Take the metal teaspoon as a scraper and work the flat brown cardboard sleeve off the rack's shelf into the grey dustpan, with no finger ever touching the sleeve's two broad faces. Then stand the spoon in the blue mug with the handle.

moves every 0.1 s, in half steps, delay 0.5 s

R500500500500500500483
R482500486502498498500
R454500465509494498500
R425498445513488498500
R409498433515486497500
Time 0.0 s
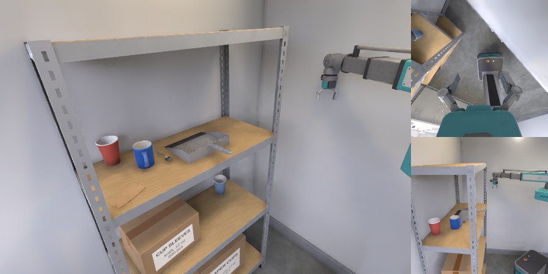C526 R656589524500600500599500489070e659540500

R403496432517484497500
R399496434516482499500
R396494435518482501500
R396494437518482501500
R393494441518480501500
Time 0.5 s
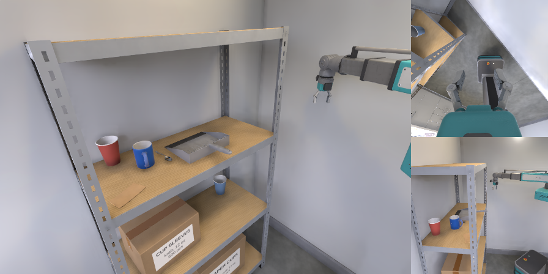C526 R645589516501600507600499495053e651540491

R391492444518480503500
R390492448516480503500
R387490452515480505500
R386490456515480507500
R386490458513478507500
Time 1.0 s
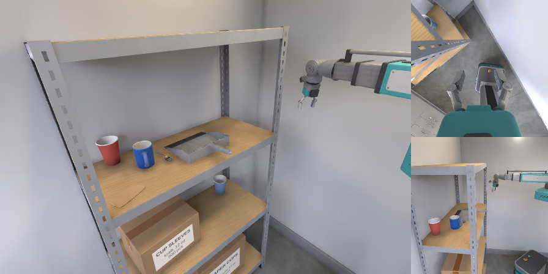C526 R617588498500597524599498512053e629540466

R383490461513480507500
R381490463511480506500
R381490463511480506500
R383490461509482506500
R383492461509482506500
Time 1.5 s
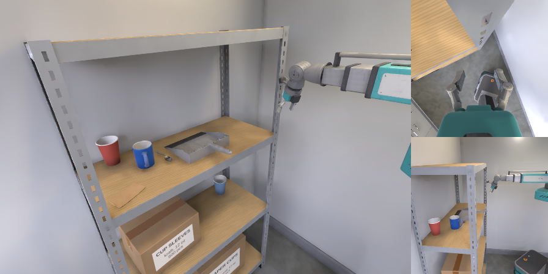C526 R586585484490592537595498530053e607540447

R383492463507482507500
R381492463507482507500
R383492461505484505500
R384492457505484505500
R384494455505484505500
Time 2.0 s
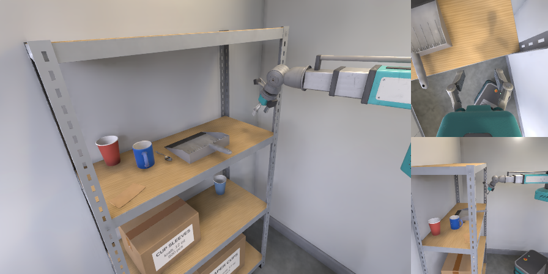C526 R555583473479587544589498546053e585540435

R394494457503486505500
R410496462501488504500
R441498476500492502500
R475498491500496502500
hold
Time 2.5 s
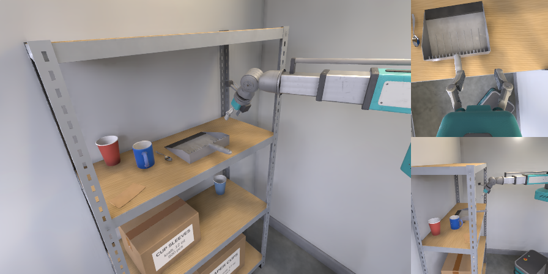C526 R523581461468583545581499559053e561540426

hold
hold
R500500500
hold
R500508500e500508500
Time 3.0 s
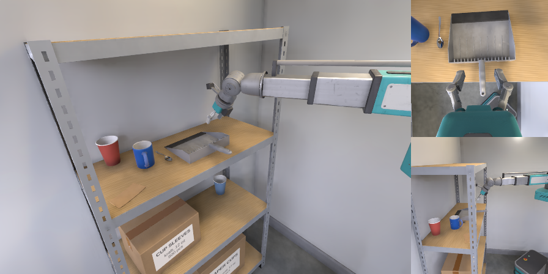C526 R506580454463582544576500565053e546540420

R500522500e500522500
R500536500e500536500
R500546500e498542502
R500556500e495544503
R500556500e497544504
R500554500e498544502
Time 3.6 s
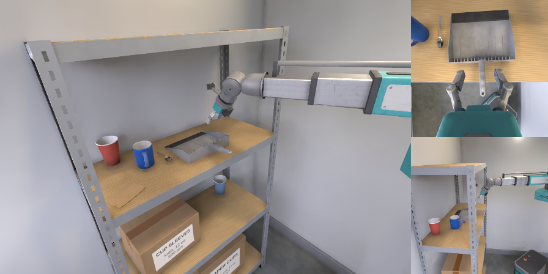C526 R506581454462582543576500565053e546541420

R502552500e500544502
R502554500e500544502
R500552500e498544502
R500554500e498544500
R500554500e498544502
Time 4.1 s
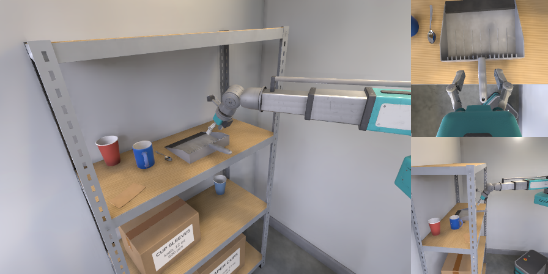C526 R506594454463583542576500565053e545552420

R500550500e500544500
R500542500e503544496
R500530500e503534496
hold
hold
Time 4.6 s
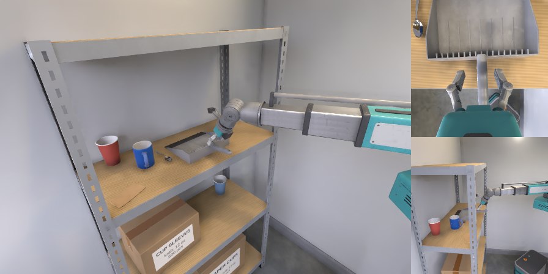C526 R506606454463583542576500565053e545565420

R500498500500500500460
R500500500500500500460
R500500500500500500460
R500500500500500500460
R500500500500500500460
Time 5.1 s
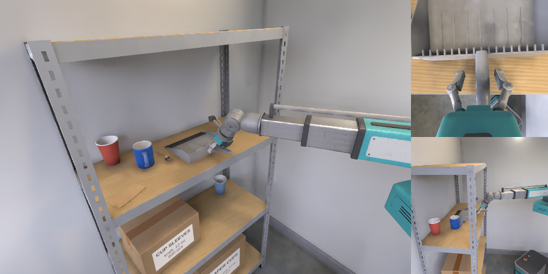C526 R506614454462582543576500565053e546574420

hold
hold
hold
R500500500
R511500506500494500500
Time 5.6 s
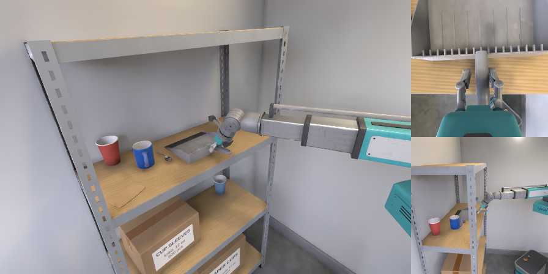C526 R506614454463582543576500565027e546574420

R529500520500484498500
R550500536500472498500
R562500549500460498500
R563500555500454500500
R559500554500452500500
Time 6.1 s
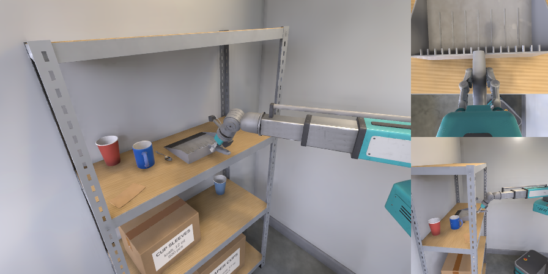C526 R506614454462582543576500565022e546574420

R549500550500452498500
R540500546500452498500
R530500545500452498500
R523500541500452498500
R513500537500450500500
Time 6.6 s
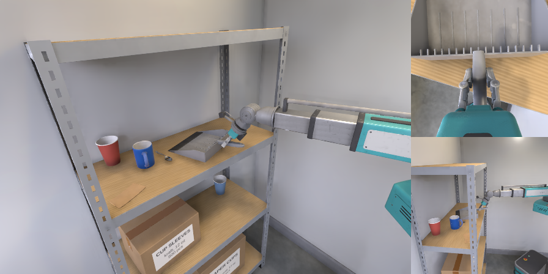C526 R520614465450582528550500587022e562574433

R506500534500450500500
R498500530502452500500
R495500527500452500500
R487500524500452500500
R479500522500452500500
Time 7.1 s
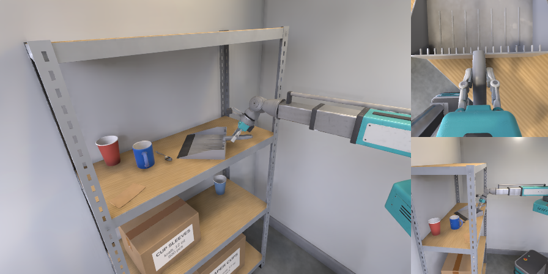C526 R529614477443582503506500600022e573574455

R472500517500452500500
R469500512500452500500
R470500508500458502500
R472500507500468502522
R483500505500480500500
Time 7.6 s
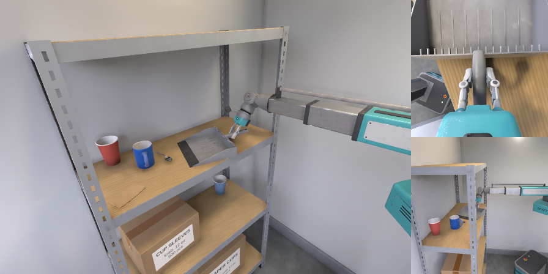C526 R527614485448582477461500592022e569574474

R491500502
hold
hold
hold
hold
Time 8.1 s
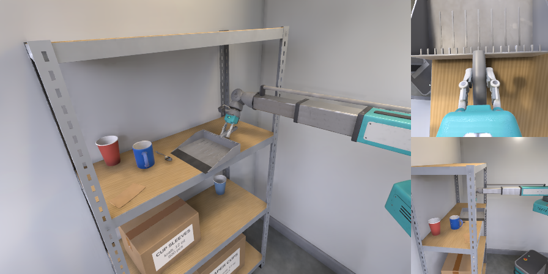C526 R520614487460582459429500571023e556574487

hold
hold
hold
R500492500e500494500
R500478498e500480500
R500462498e500464500
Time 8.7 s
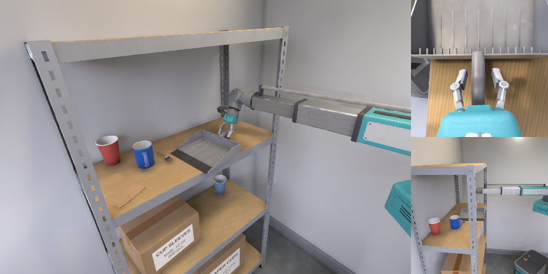C526 R519614487460582459428500570044e554574488

R500452500e502456502
R500452500e502456502
R502462500e500462500
R500478500e500478500
hold
hold
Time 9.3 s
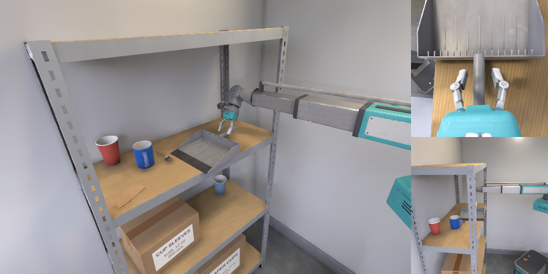C526 R519608487460582459428500570044e554570488

hold
hold
R478506496500514490483
R452514493500530478500
R431518489499542471500
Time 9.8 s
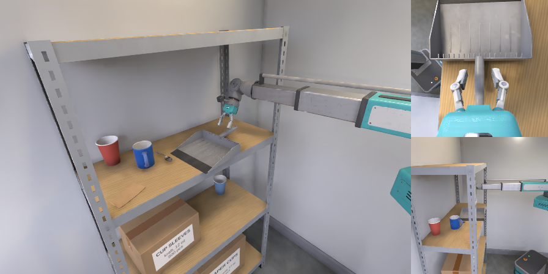C526 R519602487460582459428500570044e554561488

R423518489500550469500
R417518486504554470500
R414516483505556473500
R412514479508558477500
R413510477510560482500
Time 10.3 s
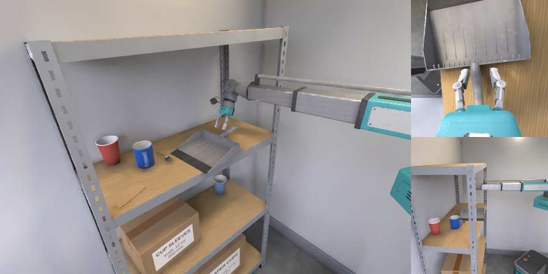C526 R512604486464586464440508580034e548562486

R411508475511560486500
R408506472512560490500
R404502467513562494500
R401498463513562498500
R400496458513560505500
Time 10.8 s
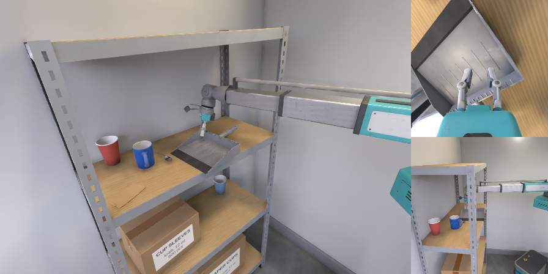C526 R489608482473595485491513599027e523562474

R401494456515558509500
R411492456514552513500
R426490461511542514500
R460492476506524509500
R487498491
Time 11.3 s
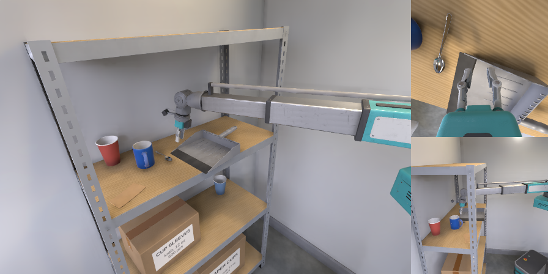C526 R463609473478597510547502588027e497562456

hold
hold
hold
R500510500e500510502
R500526502e500526502
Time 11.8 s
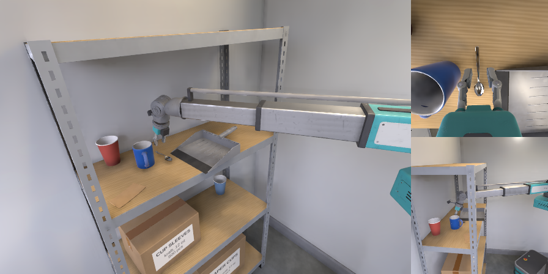C526 R445607463476593527575500566027e478562439

R500542500e500538502
R500548500e500544502
R500544500e500544500
R500532500e500532500
hold
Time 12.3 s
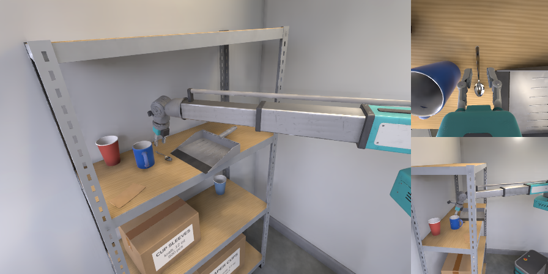C526 R445609463476593527575500566027e478562439

hold
R500498500498502500500
R498506500491502492500
R496510497484502487500
R496510497486502487500
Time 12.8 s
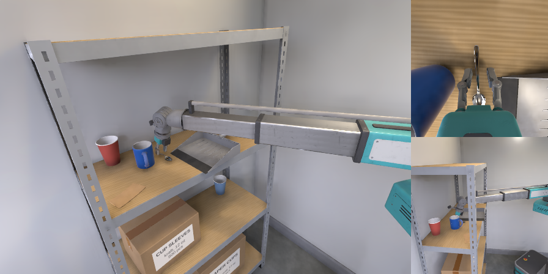C526 R445619464476593527575500566027e478573439

R498506498490500490500
R500502500493500495500
hold
R500500500
hold
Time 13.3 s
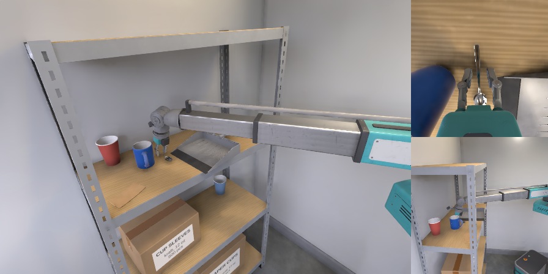C526 R444620463482596520576500565027e475573441

R500500500500500500473
hold
hold
hold
hold
hold
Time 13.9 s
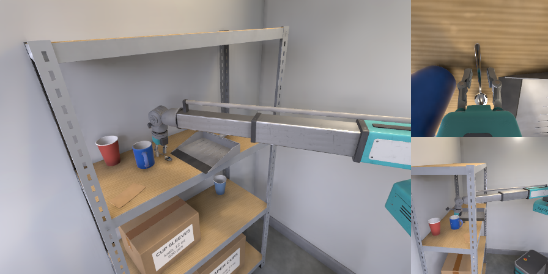C526 R444621463486598516576500565027e473573443

hold
hold
hold
hold
R500496500
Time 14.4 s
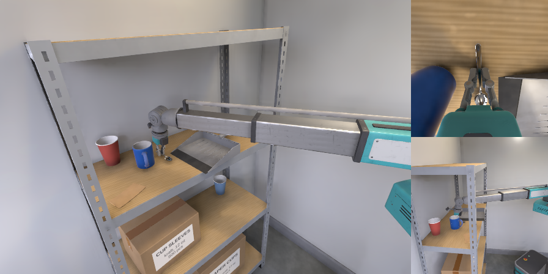C526 R444621463486598516576500565007e473573443

R500486500e500486500
R500470500e500470500
R500456500e500460498
R500444500e503456496
R500442500e503456496
R500444498e503456496
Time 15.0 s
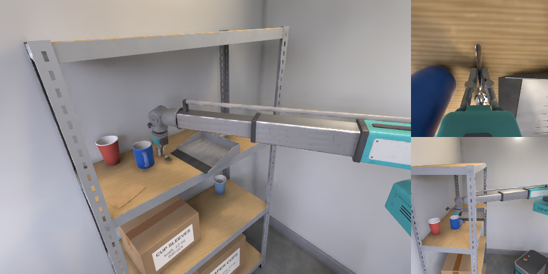C526 R444621463486598516576500565006e473573443

R500442500e502456498
R500444500e502456498
R502444500e502456500
R500442500e502456498
R500448500e500456500
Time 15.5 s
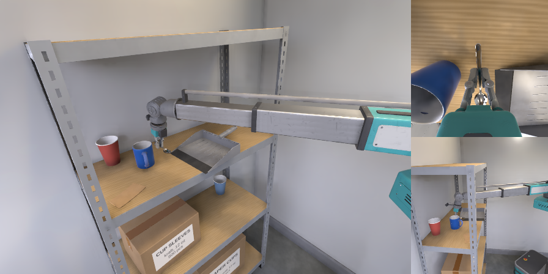C526 R444610463485597517576500565006e473563443

R500460500e498460502
R500478500e500478502
hold
hold
R477500471497486506500
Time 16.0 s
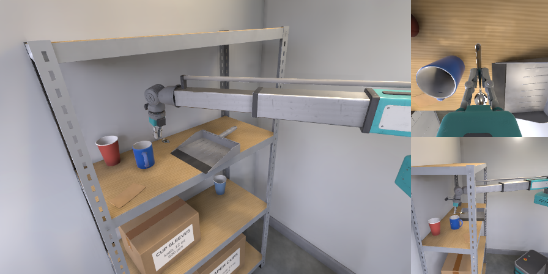C526 R444598463485597517576500565006e473550443

R454498442492472511500
R438496419491462515500
R430494409490456518500
R429490403490456520500
R430488399492456523500
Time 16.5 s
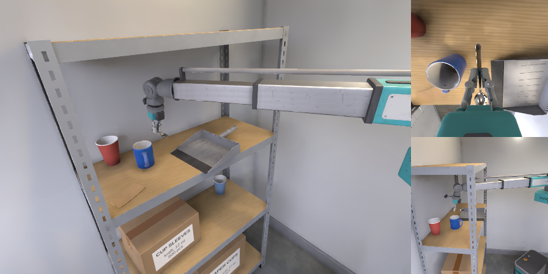C526 R444593463486598516576500565006e473545443

R432484399493456523500
R434482398493458525500
R438480398495458527500
R441478397495460527500
R443474395497462528500
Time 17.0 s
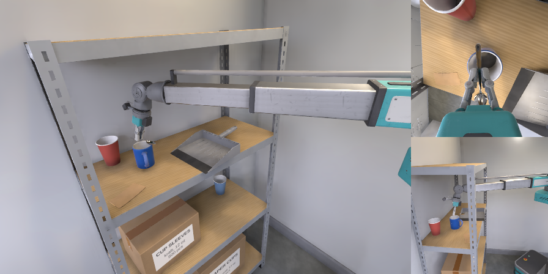C526 R428591441469595501549515586006e465545431

R443472393496462530500
R447468394498464532500
R451468397498468532500
R459470408499472528500
R466474424499478524500
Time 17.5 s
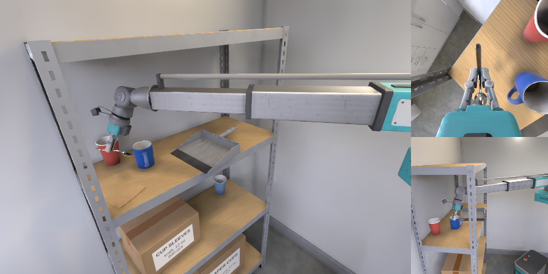C526 R410587414452585480507526596006e457545415

R482482458499488514500
R495492485499496506500
hold
R502500502
hold
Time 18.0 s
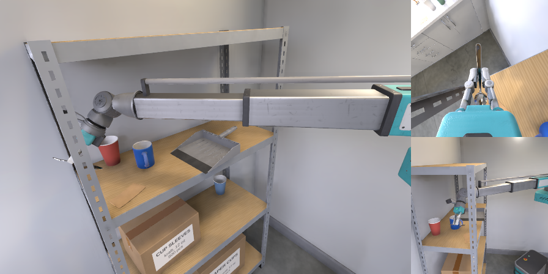C526 R397579385439570462470524592006e450545397

hold
R500504500
R500514500e498514500
R500526500e500526500
R500540500e498536500
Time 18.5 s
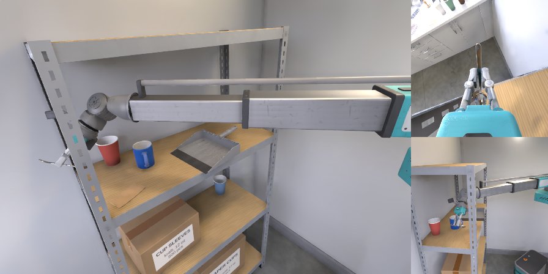C526 R394577380437565458463522590006e449545394

R500552500e496544499
R500558500e494544499
R500556500e496544499
R500554500e498544500
R502550500e500544502
R502548500e500544502
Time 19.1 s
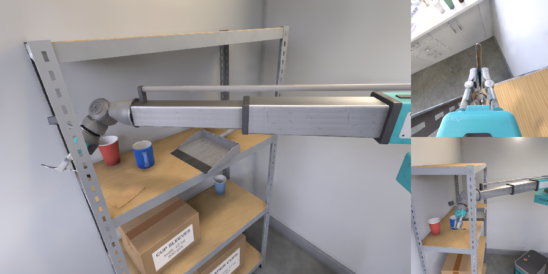C526 R394582380437565458463522590006e449550394

R500550500e498544502
R500552500e496544501
R500552500e498544502
R500544500e502544502
R500530500e503536505
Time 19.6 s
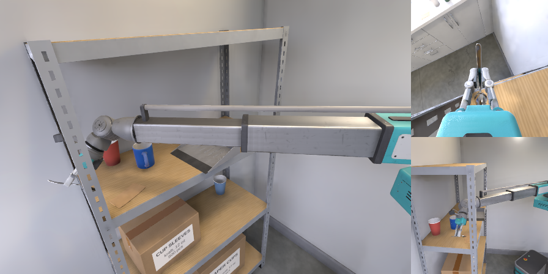C526 R394595380438567459464522591006e448563393

hold
hold
hold
hold
hold
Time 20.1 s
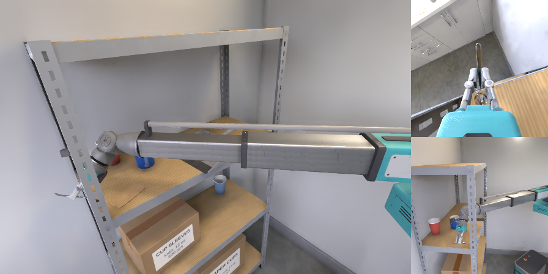C526 R394608380437566459463522590006e449575394

R502518502503500484500
R501534504506498471500
R499526504505498476500
hold
hold
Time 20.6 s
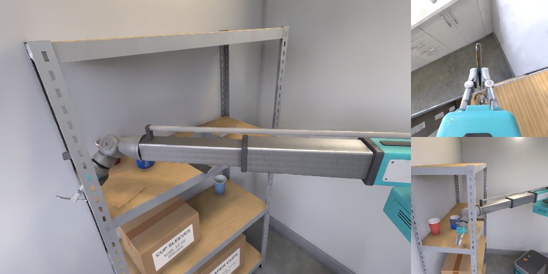C526 R394609380437565458463522590006e449577394

hold
R516500513
R532500525502498502500
R541494522506488509500
R543492510513476517500
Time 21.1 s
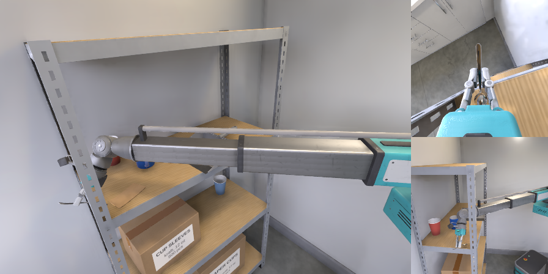C526 R394614380448575460466525591006e444577394

R546492507515470519500
R547492509515470519500
R549494511515470517500
R547496509513472515500
R530498504509482508500
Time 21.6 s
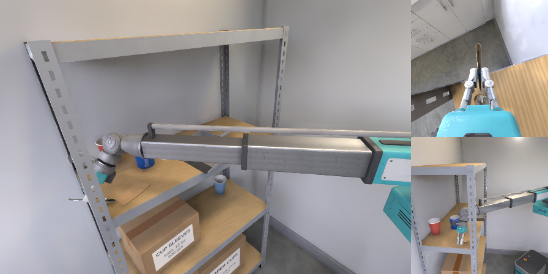C526 R401613384446574459459520589006e450577397

hold
hold
hold
R515498515
R531498528498498500500
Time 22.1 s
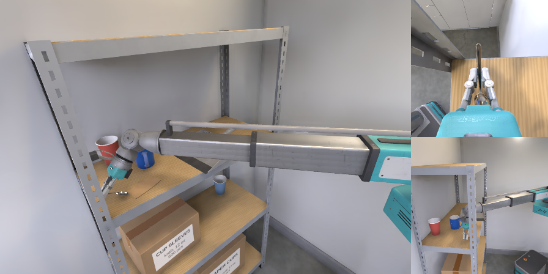C526 R414612387446571454435500576006e463577401

R538498534498496500500
R537500532500496500500
R537500530
R535500529500498500500
R523500519
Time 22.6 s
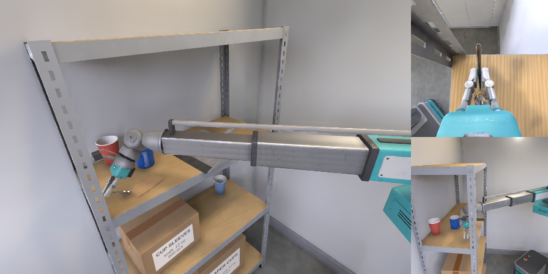C526 R416612389447571454434500575006e464577403

hold
hold
hold
R515500515
R531500528500502500500
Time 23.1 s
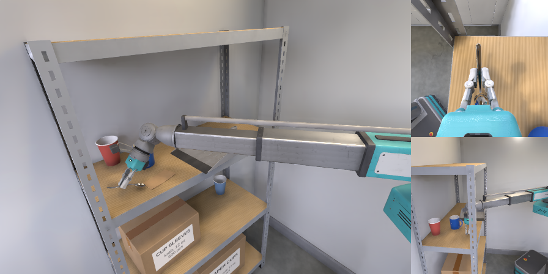C526 R426612397448571452432500573006e474577411

R540500534500504500500
R539500532500504500500
R537500532500504500500
R533500531500504500500
R521500520
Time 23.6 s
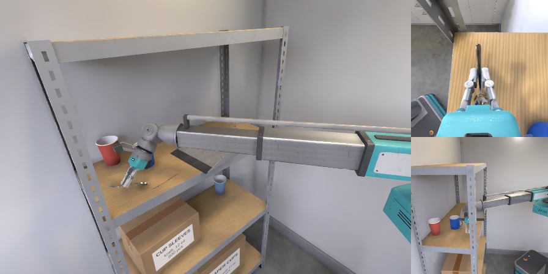C526 R428612399448571452432500573006e475577413

R507500505
hold
hold
R484496487500500502500
R469492472497500506500
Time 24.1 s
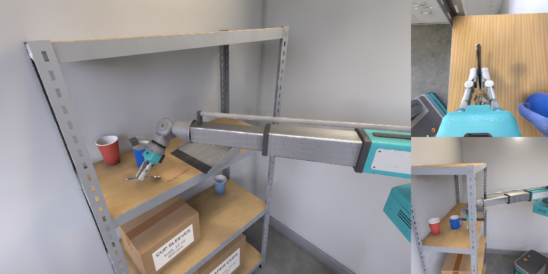C526 R438612408447571454435500576006e486577420

R474494456497496504500
R487498451500492500500
R496502467503494496500
R500508488503498494500
R505506505503500496500
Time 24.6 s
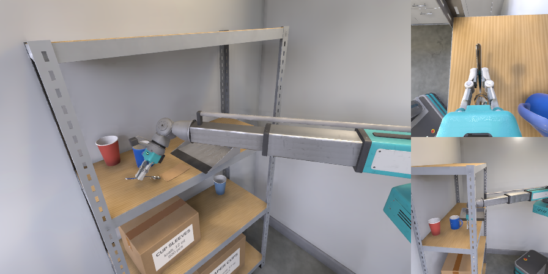C526 R436612406446570454435500576006e486577419

R517502518
R559500554
R595500588
R573498565
R524500521
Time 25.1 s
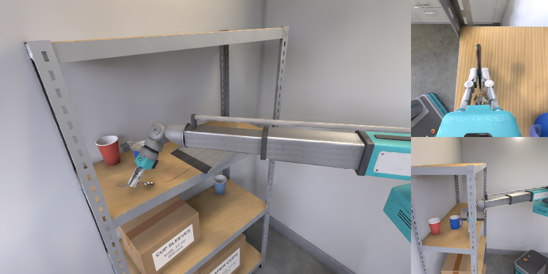C526 R433612398449571452432500573006e481577412

hold
hold
R515500515500498498500
R528500526
R533498531
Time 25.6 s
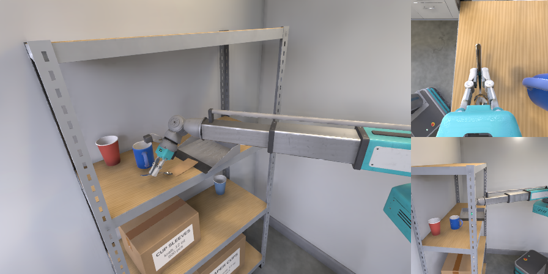C526 R448612412448571453432500574006e495577424

R534498533
R533500531500498500500
R533500531
R532500533
R533500531500498500500
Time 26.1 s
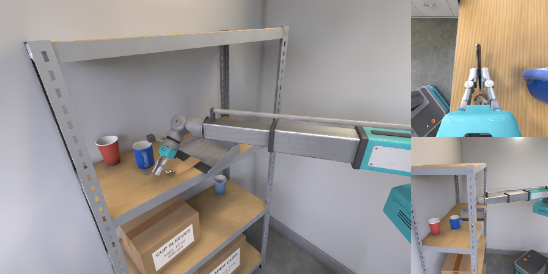C526 R451613415450572453431500573006e497577427

R533498531498498502500
R532494533497498504500
R533492531495498505500
R533490531493498507500
R532488533492500509500
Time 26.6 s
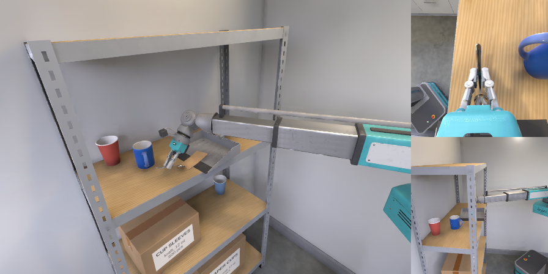C526 R460612424450572452431500572006e505577434

R532486533493500507500
R533494531498498502500
R529506528505498497500
R519508518
hold
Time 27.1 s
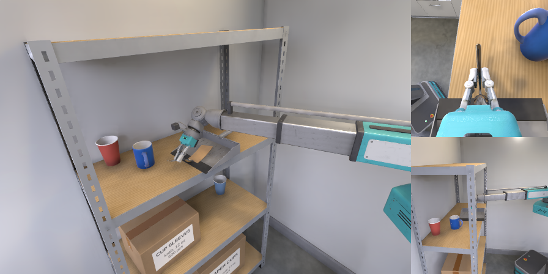C526 R469611433448568448429500571006e514577444

hold
hold
hold
R500490500e498490502
R500474500e498474502
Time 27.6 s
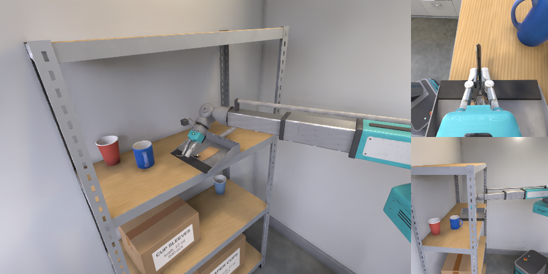C526 R476610440448568448429500570006e522577450

R500458500e500462502
R500452500e500456502
R500460500e498458500
R500474500e498474500
hold
hold
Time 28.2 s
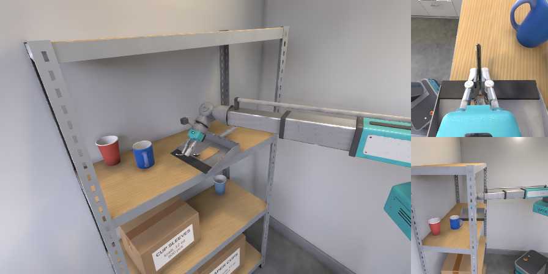C526 R476608440448568448429500570006e522575450

hold
hold
R469486502498510512500
R434468505495524526500
R410454511491534535500
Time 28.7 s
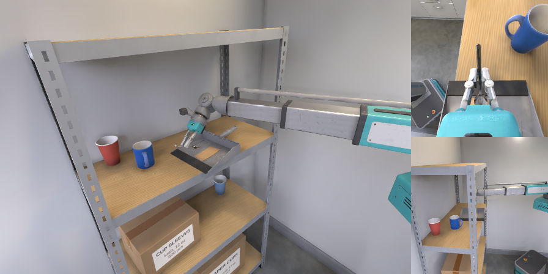C526 R476599440448568448429500570006e521566450

R401442517488540540500
R400434523486544542500
R403432526482546539500
R407432527479548537500
R410436523479548535500
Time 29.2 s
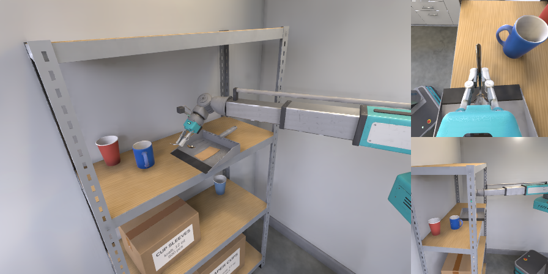C526 R469597440438561451435495576006e519567449

R417450506483538527500
R428464492484524519500
R457480490490512510500
hold
hold
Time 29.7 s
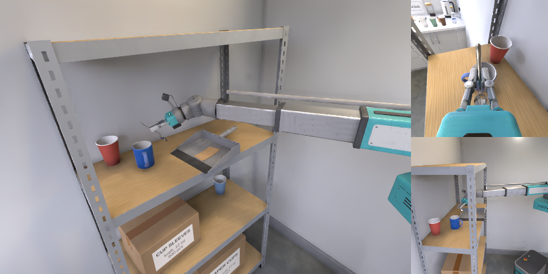C526 R443580446407528477473492596006e509567444

hold
hold
R498508500e498508498
R500522500e498522498
R500538500e500536498
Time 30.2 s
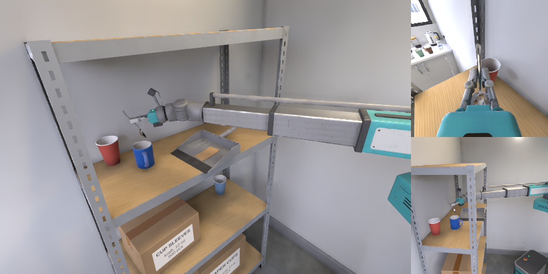C526 R428573446401513494494500600006e498567437

R500550500e500544498
R500556500e498544500
R500552500e498544498
R500550500e500544498
R500550500e500544498
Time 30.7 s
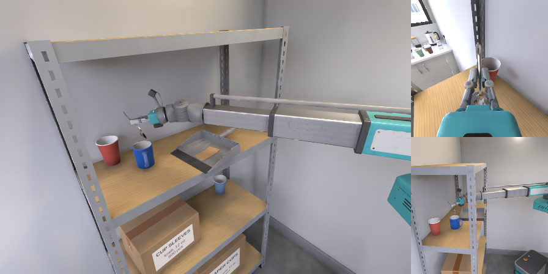C526 R428575446401513494494500600006e498569437

R500550500e500544498
R500546500e500544498
R500534500e502544498
R500518500e502526498
Re502508498
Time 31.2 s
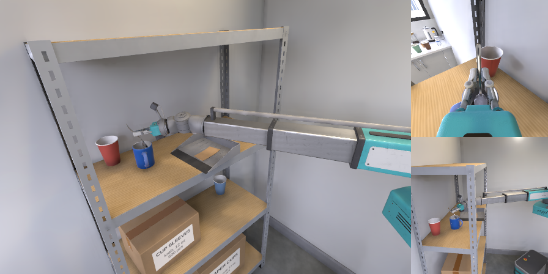C526 R428588446401514494494500600006e498581437

hold
hold
hold
R502500500500500500516
hold
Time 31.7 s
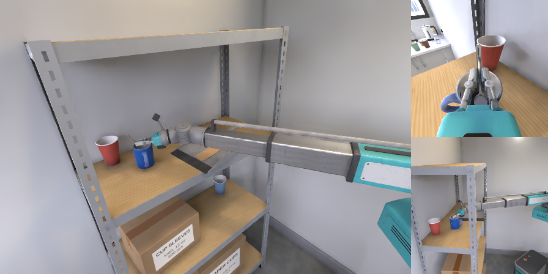C526 R428598446401513494494500600006e498592437

hold
hold
hold
hold
hold
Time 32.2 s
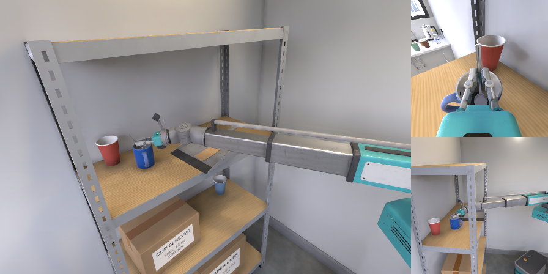C526 R428598446401513494494500600009e498592437

hold
R500498500
R500490500e500492498
R500476500e500478498
R500462500e500464498
R500450500e500458498
R500442500e500456498
R500444500e500456498
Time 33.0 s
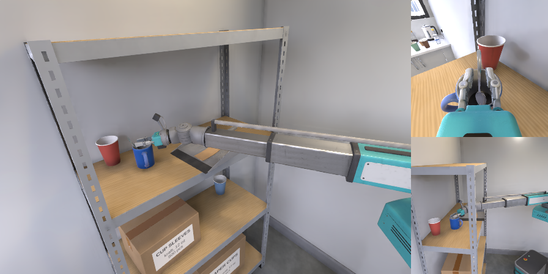C526 R428598446401513494494500600022e498592437

R500446500e500456498
R500448500e500456498
R500448500e500456498
R500450500501500496500e500456498
R500450500e500456498
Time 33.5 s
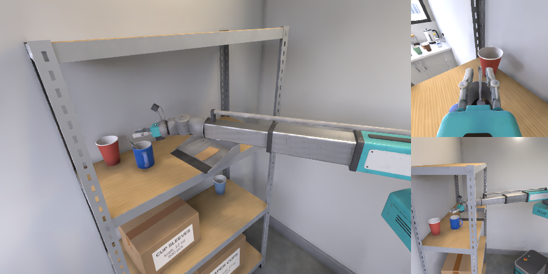C526 R428586446401511494494500600022e498582437

R500450500e500456498
R502456500e500456498
R502468500e500462498
hold
hold
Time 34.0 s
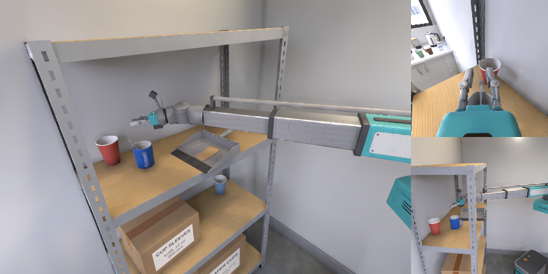C526 R428574446401511494494500600022e498570437

R498502500
hold
hold
R531514520510492492530
R563530543520484483500
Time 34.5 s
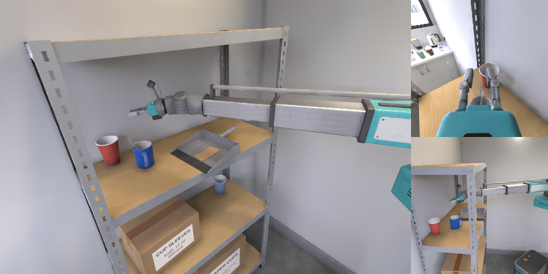C526 R428566446401512494494500600022e498559437

R590540560525478478500
R600548562525474474500
R606552561522474470500
R611554560520476469500
R613552557518478471500
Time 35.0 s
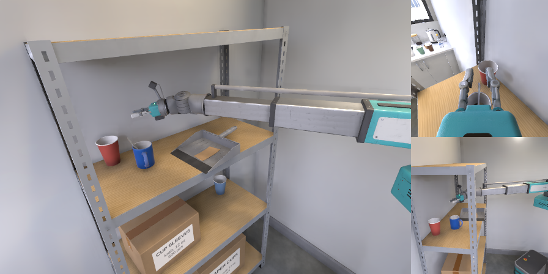C526 R432568448402517490490495599022e500560439

R614550553514478470500
R616548551512478468500
R619546550510480467500
R619542548508482467500
R622540544506484469500
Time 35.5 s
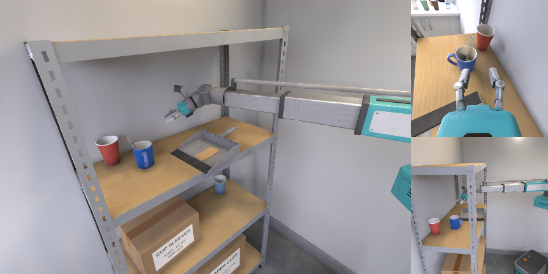C526 R460581465413543476465481592040e520560459

R625536540504484468500
R623532538502484468500
R610524532501486472500
R591518524501490476500
R553510512499494485500
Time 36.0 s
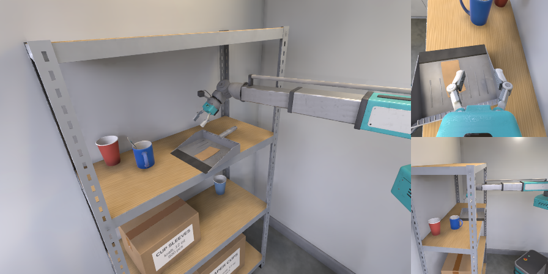C526 R492593479434568467444485581052e539560475

R518504503
R500502502500500498500
hold
R500502500
R500510498e500510500
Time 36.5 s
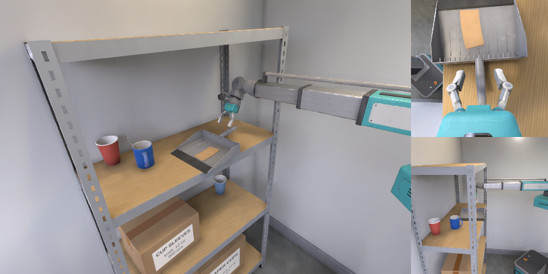C526 R521599487456581462433499574052e557560486

R500526500e500526500
R500542500e498538500
R500550500e498544500
R500550500e498544500
R500542500e500544502
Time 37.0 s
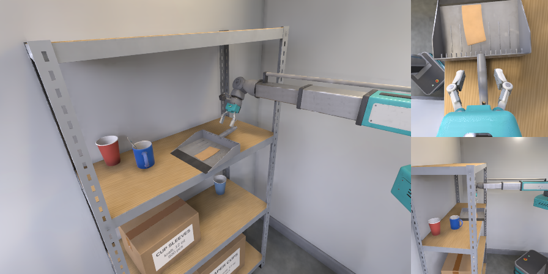C526 R522600487458582461432500574052e558560487

R500528500e502530502
hold
hold
hold
R500500500
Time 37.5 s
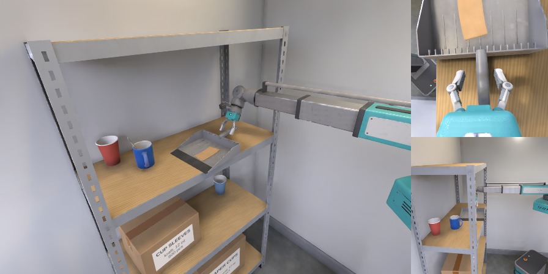C526 R521611487458582462432500574052e557570486

hold
R500500500500500500460
R500500500500500500460
R500500500500500500460
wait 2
R500500500500500500460
R500500500500500500460
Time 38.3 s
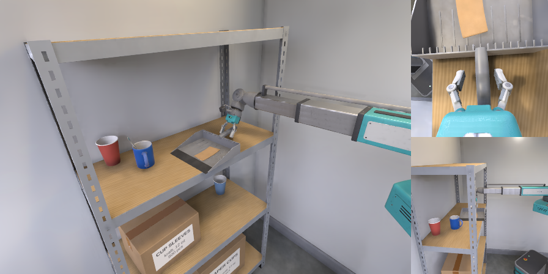C526 R521614487458582461432500574052e558574487

hold
hold
hold
hold
hold
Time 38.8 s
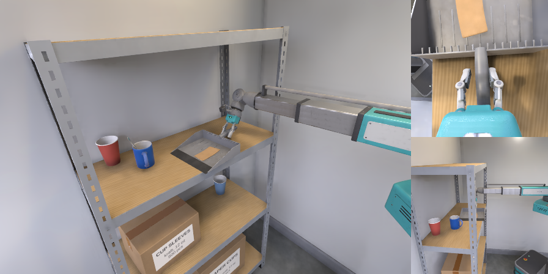C526 R521614487458582461433500574027e557574487

R501500496500504500500
R502500490500514500500
R503500484500526500500
R505500476500536500500
R504500470500544500500
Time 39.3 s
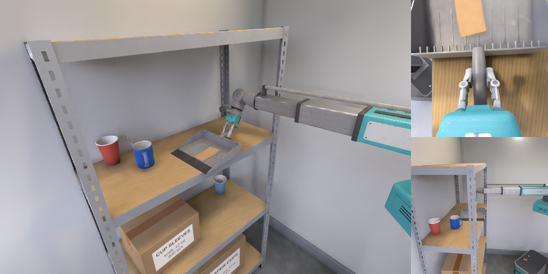C526 R521614487458582461432500574022e557574487

R500500467500548500500
R499500465500548500500
R497500463500546500500
R495500460500546500500
R492500460500548500500
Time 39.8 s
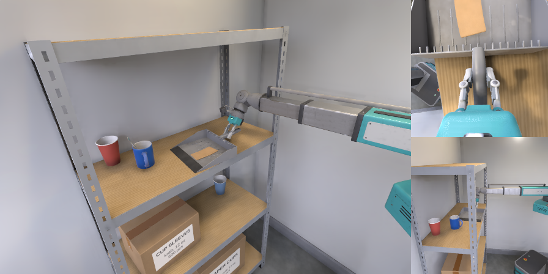C526 R522614483450582472451500587022e561574480

R489500461500548500500
R485500460500546500500
R481500460500546500500
R479500461500548500500
R477500463500548500500
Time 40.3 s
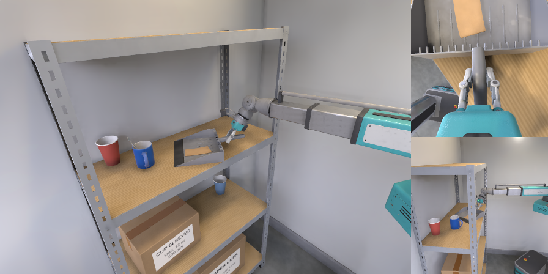C526 R522614473443582497494500600022e566574459

R474500464500548500500
R470500466500546500500
R468500467500546500500
R469500472500544502500
R474500479500536502500
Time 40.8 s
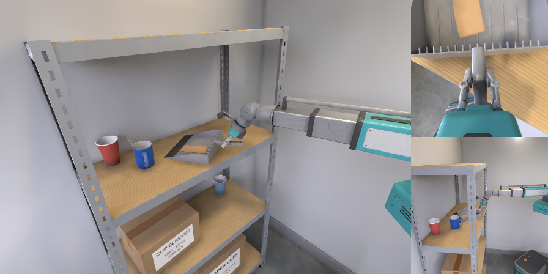C526 R517614463448582523539500592022e563574438

R480500486500524502522
R491500492500512502500
hold
R502498500500500500500
hold
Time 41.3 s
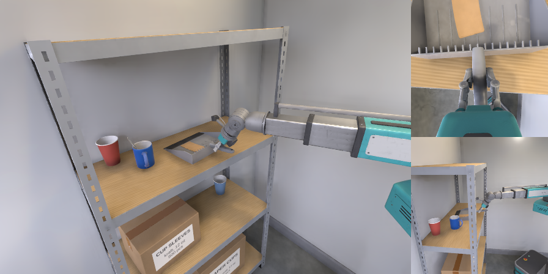C526 R509614454462582543574499567022e550574421

R500500500
hold
hold
R500496500
R500484500e500484500
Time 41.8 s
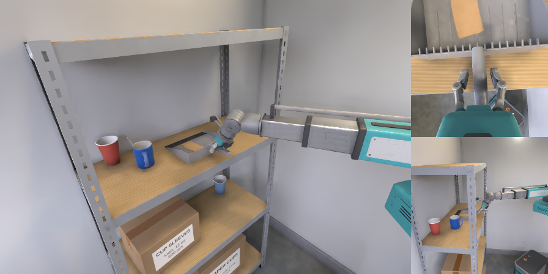C526 R508614453465582546579500561043e546574418

R500468500e500468500
R500454500e500460498
R500448500e503456496
R500452500e500456498
R500462500e500460502
R500478500e500478500
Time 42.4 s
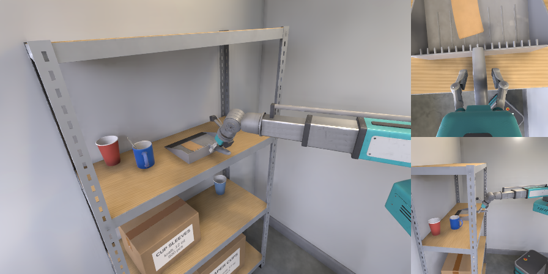C526 R507613453465582546579500561044e546573418

hold
hold
hold
hold
R534500482500500500526
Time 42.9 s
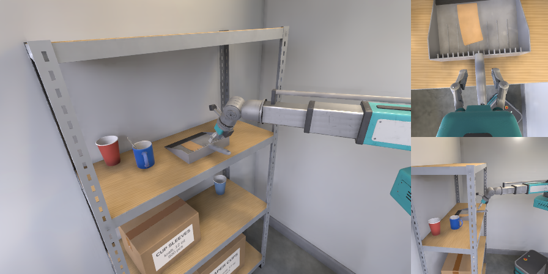C526 R507601453465582546579500561044e546561418

R568500464
R595498449
R602498444
R593500449
R577500458
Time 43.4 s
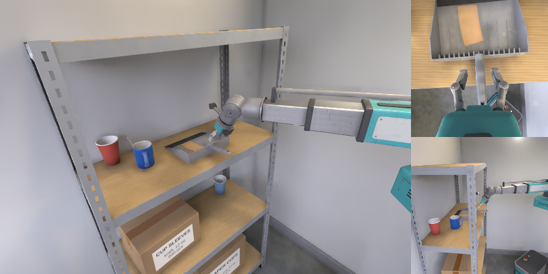C526 R507600453465582546579500561044e546560418

R543500476
hold
hold
hold
hold
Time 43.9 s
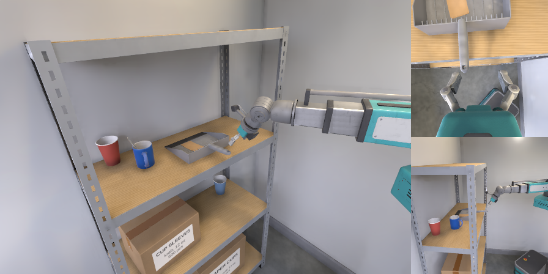C526 R531600440465582546579500561068e569560406

hold
hold
hold
hold
hold
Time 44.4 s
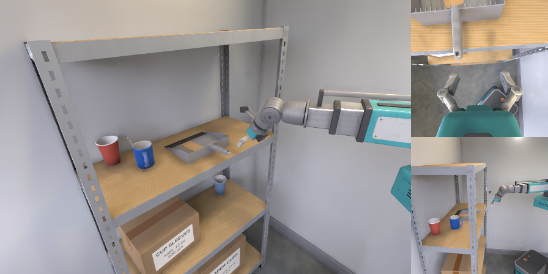C526 R536600437465582546579500561070e575560403

hold
hold
hold
hold
hold
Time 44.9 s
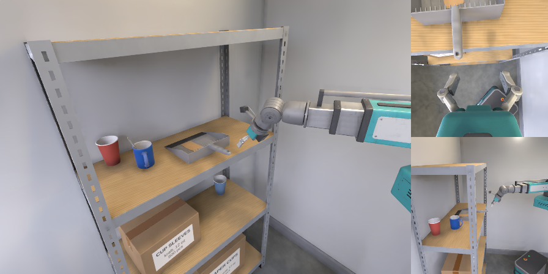C526 R536600437465582546579500561070e575560403

hold
hold
hold
hold
hold
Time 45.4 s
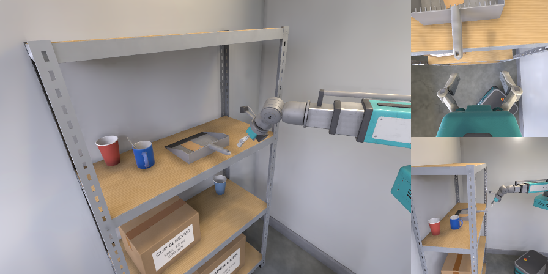C526 R536600437465582546579500561070e575560403

done
